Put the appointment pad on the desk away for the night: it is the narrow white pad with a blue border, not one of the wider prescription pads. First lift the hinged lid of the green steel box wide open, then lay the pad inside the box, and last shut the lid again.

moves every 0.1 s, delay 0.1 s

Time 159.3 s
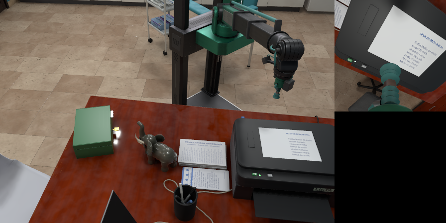C542 R598673460500600500578500562040e597632484

hold
R494502503499500501500
R484504508498501504500
R471507513497502507500
R459510518496503509500
R453512521495503511500
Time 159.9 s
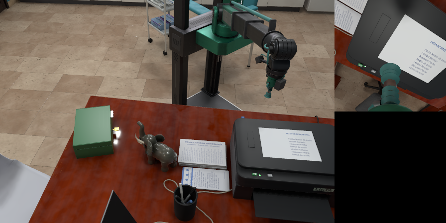C542 R586676465491599496580510560040e591635491

R453512522495503512500
R453512522495503512500
R453512521495503511500
R451512522495503512500
R452512522495503512500
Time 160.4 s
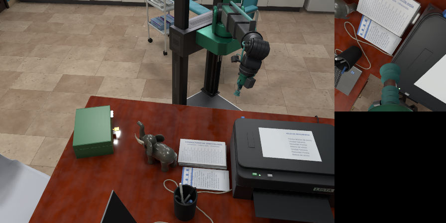C542 R561682477470595488578532554040e577643507

R451512522495503512500
R452512522495503512500
R452512522495503511500
R453512522495503511500
R453512522495503512500
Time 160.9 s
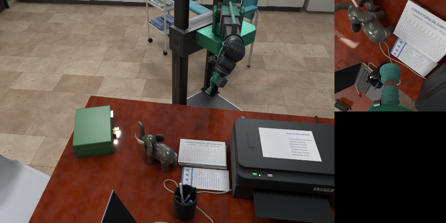C542 R535689489450585481572552545040e563653522

R452512522495503512500
R453511521495503511500
R452511521495504511500
R452513522495504512500
R452513522495503512500
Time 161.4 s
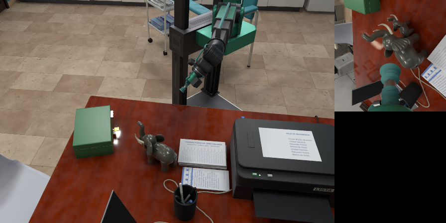C542 R508696500432570478562571535040e548666535

R454513522495503512500
R453515522495503512500
R455518520495503511500
R455520520495503511500
R456523520495503512500
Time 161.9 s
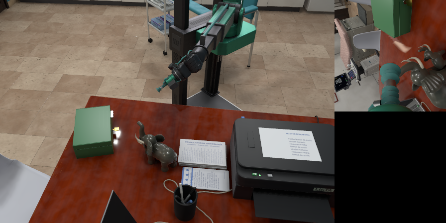C542 R483705512418552476547585525040e532681546

R458525520495504512500
R459528519495504512500
R460530518495503512500
R461533518494503512500
R464534517494503512500
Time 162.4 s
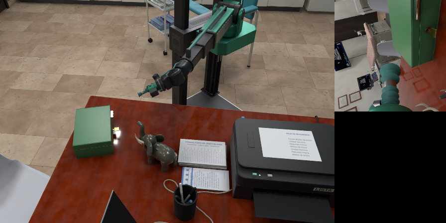C542 R461720522407530477528595513040e518703554

R465537516495503512500
R466539515495504512500
R467539515495504511500
R468539515495503511500
R473534513496502509500
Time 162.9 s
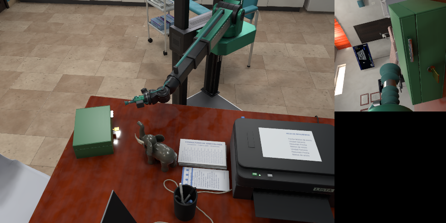C542 R442741530402507481507600503040e503731559

R480526509497502507500
R489514505
R495506502499501502500
hold
R501500500500500500500
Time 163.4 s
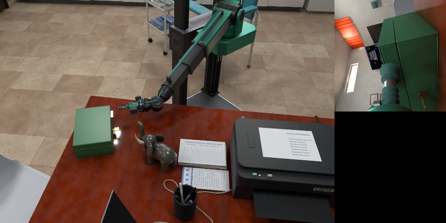C542 R437748532401500483500600500040e498741560

R500500500500500500460
R496499499
R489499498
R482499496
R478499494500501500500
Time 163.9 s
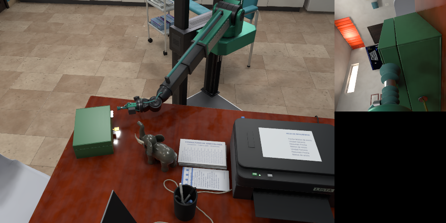C542 R432748532401500483500600500000e494741559

R481499495
R487499497
R493499499
R497500499
hold
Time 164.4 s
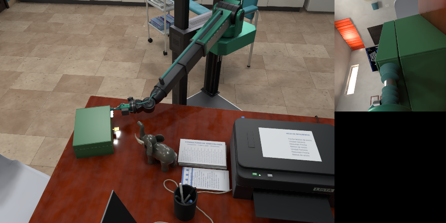C542 R426748530401500484500600500000e489741557

hold
R499495500501500496500
R499489500502500492500
R498482500502500489500
R496478500502500486500
R494475500503500483500
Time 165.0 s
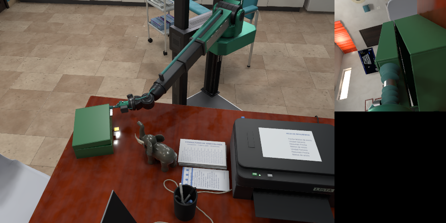C542 R425743530402513484513599502000e487728557

R492473499503500481500
R490473499503501481500
R488474498503501482500
R486474498503500481500
R485475498503500481500
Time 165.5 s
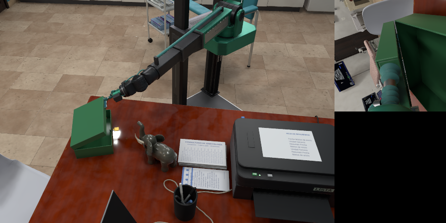C542 R420729529412546486545589508000e477702554

R483477498503500481500
R482478497503500481500
R480480497503500481500
R478481497502500481500
R477483497502500482500
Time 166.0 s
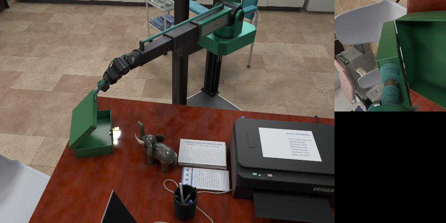C542 R410717527434574489573567512000e457681550

R476485496501500483500
R475487496501500484500
R474488496501499484500
R472490496501499484500
R472492496501500484500
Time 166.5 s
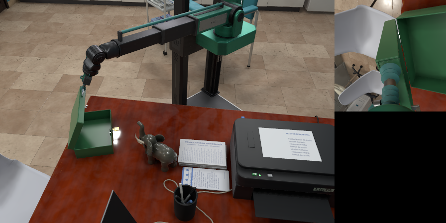C542 R397711525461592491591540514000e431668545

R472494496501499484500
R472496496501499484500
R473499496501499484500
R473500496500499485500
R476502496500499487500
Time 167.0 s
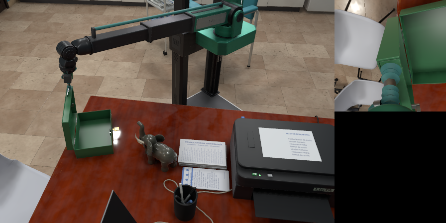C542 R382709523490599494598510516000e403663541

R482502497500499490500
R489502499500500493500
R493501499500500496500
R496500500
hold
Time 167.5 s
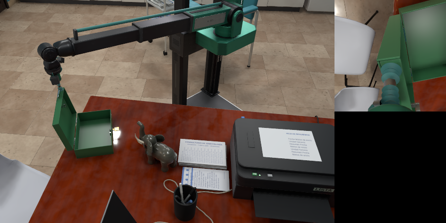C542 R374710521505600495598495517000e392664539

hold
R500501500500500500530
hold
hold
hold
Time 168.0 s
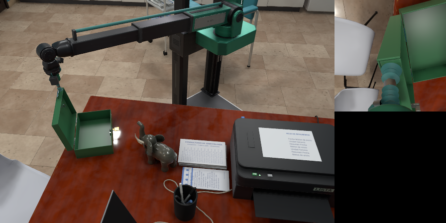C542 R374710521506600495598495517000e391664538

hold
hold
R501498500
R501488500
R504477499
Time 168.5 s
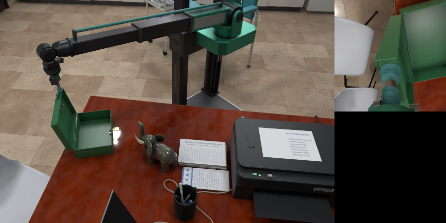C542 R374709522506600495598495517040e392663539

R517474492500499500500
R533479484500498501500
R545488477500497501500
R549496476500497500500
R551500474501497500500
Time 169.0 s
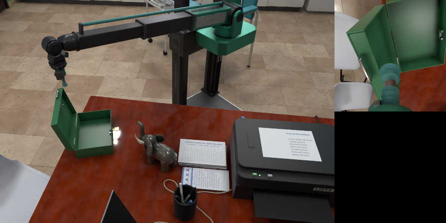C542 R389699514505600495598496520040e409655531

R550501474501497501500
R550501474500497501500
R549501475500497500500
R549501475500497500500
R549501475501497500500
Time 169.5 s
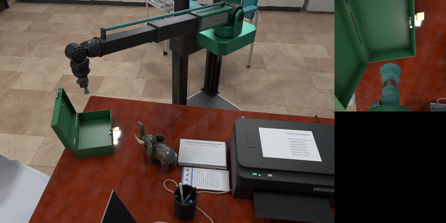C542 R416700501504600496597497526040e434655519

R550501474501497500500
R549501474500497501500
R550502474500497501500
R551501475500497500500
R551501475500497500500
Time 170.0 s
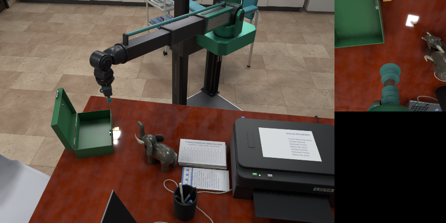C542 R443701487503600497595498531040e459656507

R550501474500497500500
R549501474501497500500
R549501475501498500500
R550501475500498501500
R550501474500497501500
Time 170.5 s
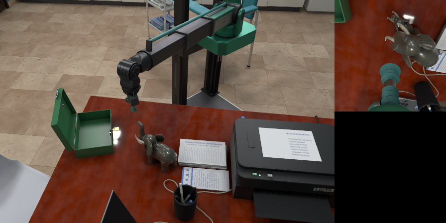C542 R470701473502600498594498535040e484657494

R550502474500497500500
R550502474500497500500
R549501475500497500500
R550501475501497500500
R550503474501497501500
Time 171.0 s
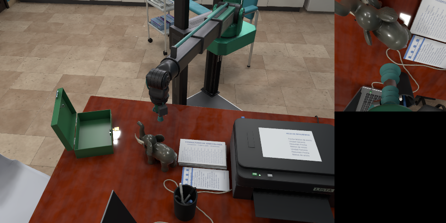C542 R497702459501600499591499541040e509657481

R549507474500497501500
R548514476500497500500
R545521478
R539530480500498500500
R535539482
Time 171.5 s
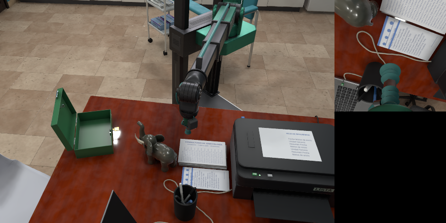C542 R523709447500600500589500545040e531666470

R528546485500499500500
R521550489500499500500
R514551493
R510552496
R506541497
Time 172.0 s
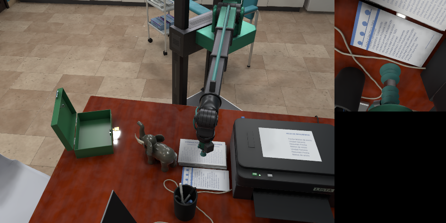C542 R535735440500600500588500547040e541690465

R504530498
R502515499
R500504500
R500500500
R500500500
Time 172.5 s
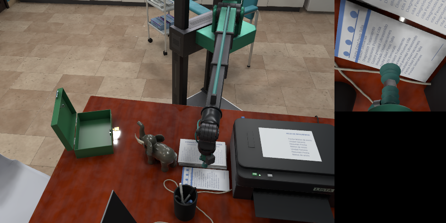C542 R536746440500600500588500547040e542697464

R500502500500500500460
R501512498
R503524496
R504535495
R504539494
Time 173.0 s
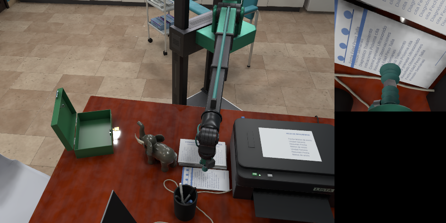C542 R537755438500600500588500547000e542705463

R503531496
R502519498
R500508500
hold
hold
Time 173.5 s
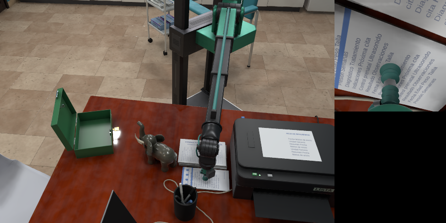C542 R538765437500600500588500547000e543714461

hold
R500488500
R500475500
R501459500
R500449500
R500445501
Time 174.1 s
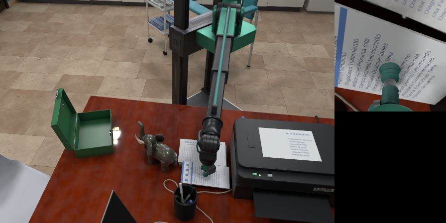C542 R538752437500600500588500547000e543700462

R500444500
R500445500
R499445500
R494445503500502500500
R488448506500504500500
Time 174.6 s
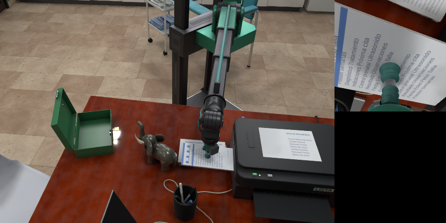C542 R538722437500600500589500546000e542673462

R477457512500507500500
R467465517500511500500
R457476521500514500500
R454489523500515500500
R451496525500516500500
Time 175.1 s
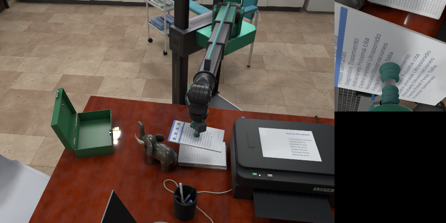C542 R521704446500600500596500529000e525659471

R452499525500515500500
R451500525500516500500
R451501524500516500500
R452501525500515501500
R452501525500515501500
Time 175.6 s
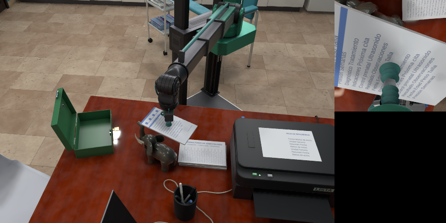C542 R495704459500600500600500500000e502659483

R451501525500516500500
R450501525500517500500
R452501525500516500500
R451500525500516500500
R451500525500516500500
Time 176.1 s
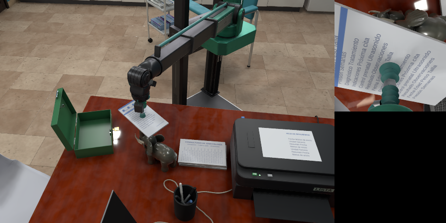C542 R468704472500600500595500470000e478659495

R452501524500515501500
R452502524500515501500
R452503524500515500500
R451507525500515500500
R453512523500514500500
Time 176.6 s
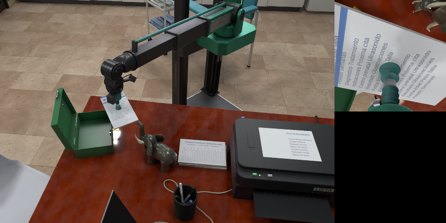C542 R442705486500600500583500444000e454661506

R455519522500512501500
R457526520500510501500
R461533517500508500500
R465538514500506500500
R470544512
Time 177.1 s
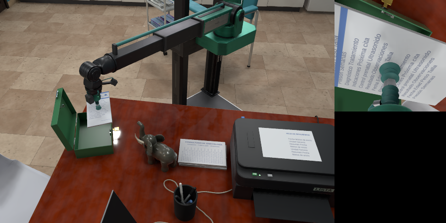C542 R419719496500600500571500429000e434675515

R476543509
R482536507500501500500
R487525504
R494512502
R499504500
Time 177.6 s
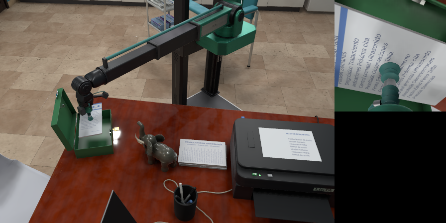C542 R408738500500600500569500427000e426690518

hold
hold
R500511500
R500524500
R500538500
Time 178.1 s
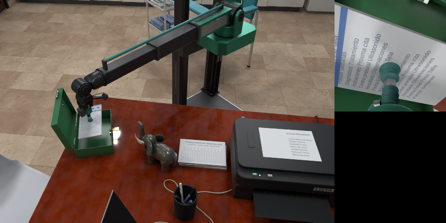C542 R408741500500600500569500427000e426694518

R500544500
R500542500
R500533500
R500523500
R500514500
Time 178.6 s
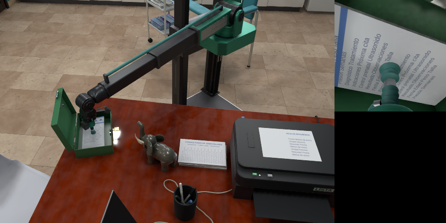C542 R408761500500600500569500427000e426712518

R500508500
hold
hold
hold
R500501500500500500530
hold
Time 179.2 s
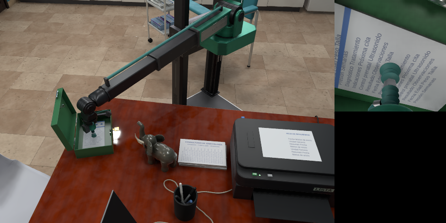C542 R408764500500600500569500428000e426713518

hold
hold
hold
hold
R500493500
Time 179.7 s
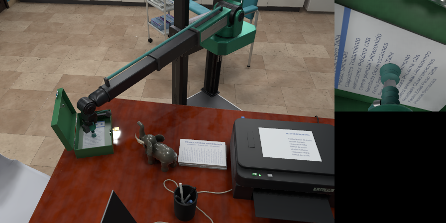C542 R408764500500600500569500428040e426714518

R500481500
R499467504500497500500
R497455510499492500500
R494449516499487500500
R492448521499484500500
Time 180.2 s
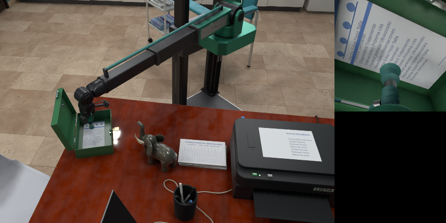C542 R407746504500600499576499435040e425697522

R491449522499483500500
R491449522498482500500
R492450522498482500500
R492450523499482500500
R490452521499482500500
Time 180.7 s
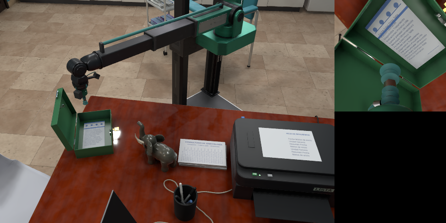C542 R402718516501600496593498464040e420672534

R486455519499482500500
R478461517498481500500
R470470511498481500500
R462484504499481500500
R454496498499482500500
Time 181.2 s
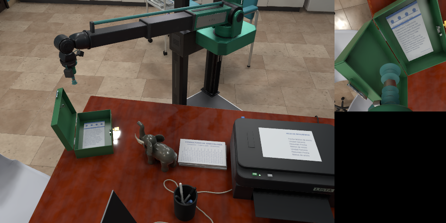C542 R388700523502600494600497499040e407656541

R456503495498485500500
R463505496499489501500
R478504497499493501500
hold
R499500500
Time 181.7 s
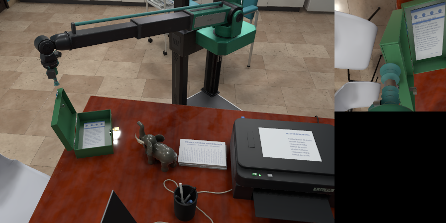C542 R373702521503600492599498517040e391657540

hold
hold
R502511501502500498460
R503521502503500496500
R502521501503500497500
R502515501
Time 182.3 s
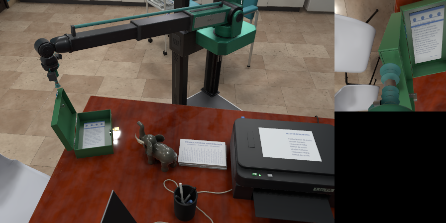C542 R373708522507600495598494517040e390663539

R502507500500500499500
hold
hold
hold
R505498501500500503500
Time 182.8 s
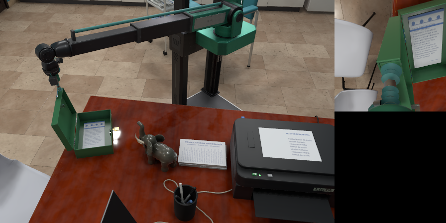C542 R374710522508600496598493517000e390665538

R511497502499500507500
R517496503498501510500
R521496504498501512500
R525497504498501514500
R527498505499501516500
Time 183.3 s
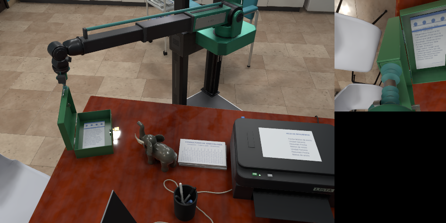C542 R383709523489599494598512516000e408664542

R529500505499501517500
R528502505498500516500
R528504504498500516500
R528506504499501516500
R527508504499501516500
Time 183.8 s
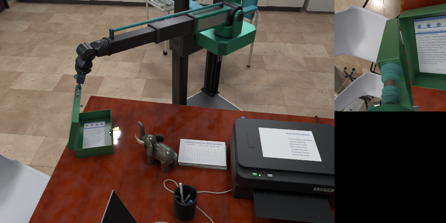C542 R397711526459591491590542514000e436670547

R527511504499500517500
R525513504499500516500
R524515504499500516500
R523516503498500517500
R523518503497500518500
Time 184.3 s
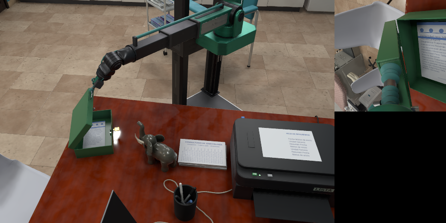C542 R411718528432573489572569512000e461684551

R521519503497500518500
R518520503497501518500
R517523503497501519500
R516523503497500518500
R514525503498500518500
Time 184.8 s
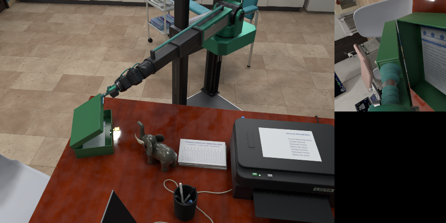C542 R421729529411544485543590507000e480706555

R512525502498500518500
R510526502497500518500
R508526502497500517500
R506521501497500514500
R503516501498500511500
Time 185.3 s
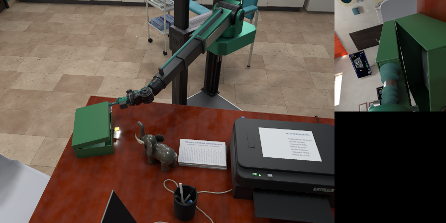C542 R426742530402512484512599502000e489730557

R502511501499500508500
R501508501499500505500
R500504501
R500502501500500501500
hold
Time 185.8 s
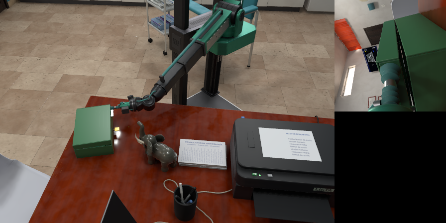C542 R427746530401503483503600501000e489738557

R500501501500501501500
R500501501
R500501501
R500501501500500500500
hold
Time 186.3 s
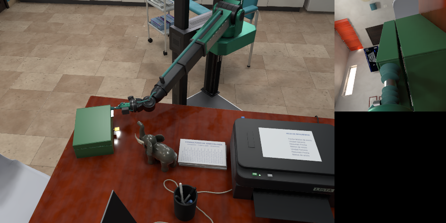C542 R427747530401501484501600500000e489739557

R500500501500500500500
hold
hold
R500500501500500500530
hold
hold
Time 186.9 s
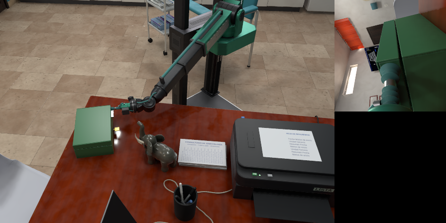C542 R427747530401500483500600500000e489740557

hold
hold
hold
R505499500
R515499502
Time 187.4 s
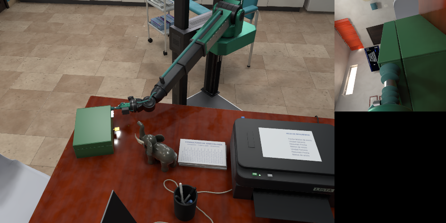C542 R427747531401501484501600500040e490740557

R523491504
R527477504
R523464503
R515457502
R508460502
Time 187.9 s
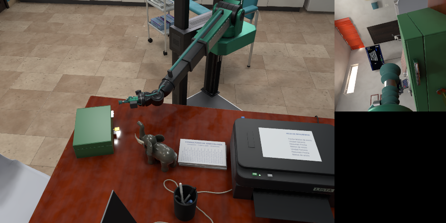C542 R439733533401501484501600500040e501727560

R505470501
R503481500
hold
hold
hold
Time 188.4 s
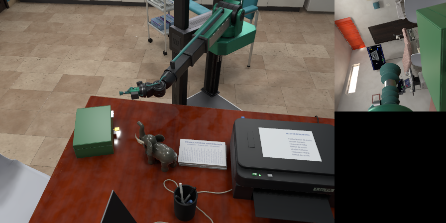C542 R440725533401501484501600500040e502719561

R501500500
hold
hold
hold
hold
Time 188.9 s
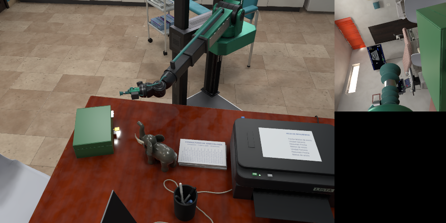C542 R440725533401501484501600500040e502720561

hold
hold
hold
hold
hold
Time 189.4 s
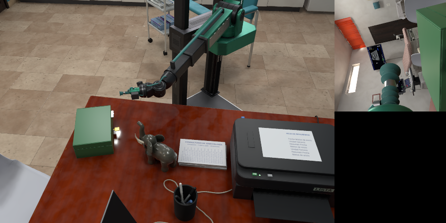C542 R440725533401501484501600500040e502720561

done
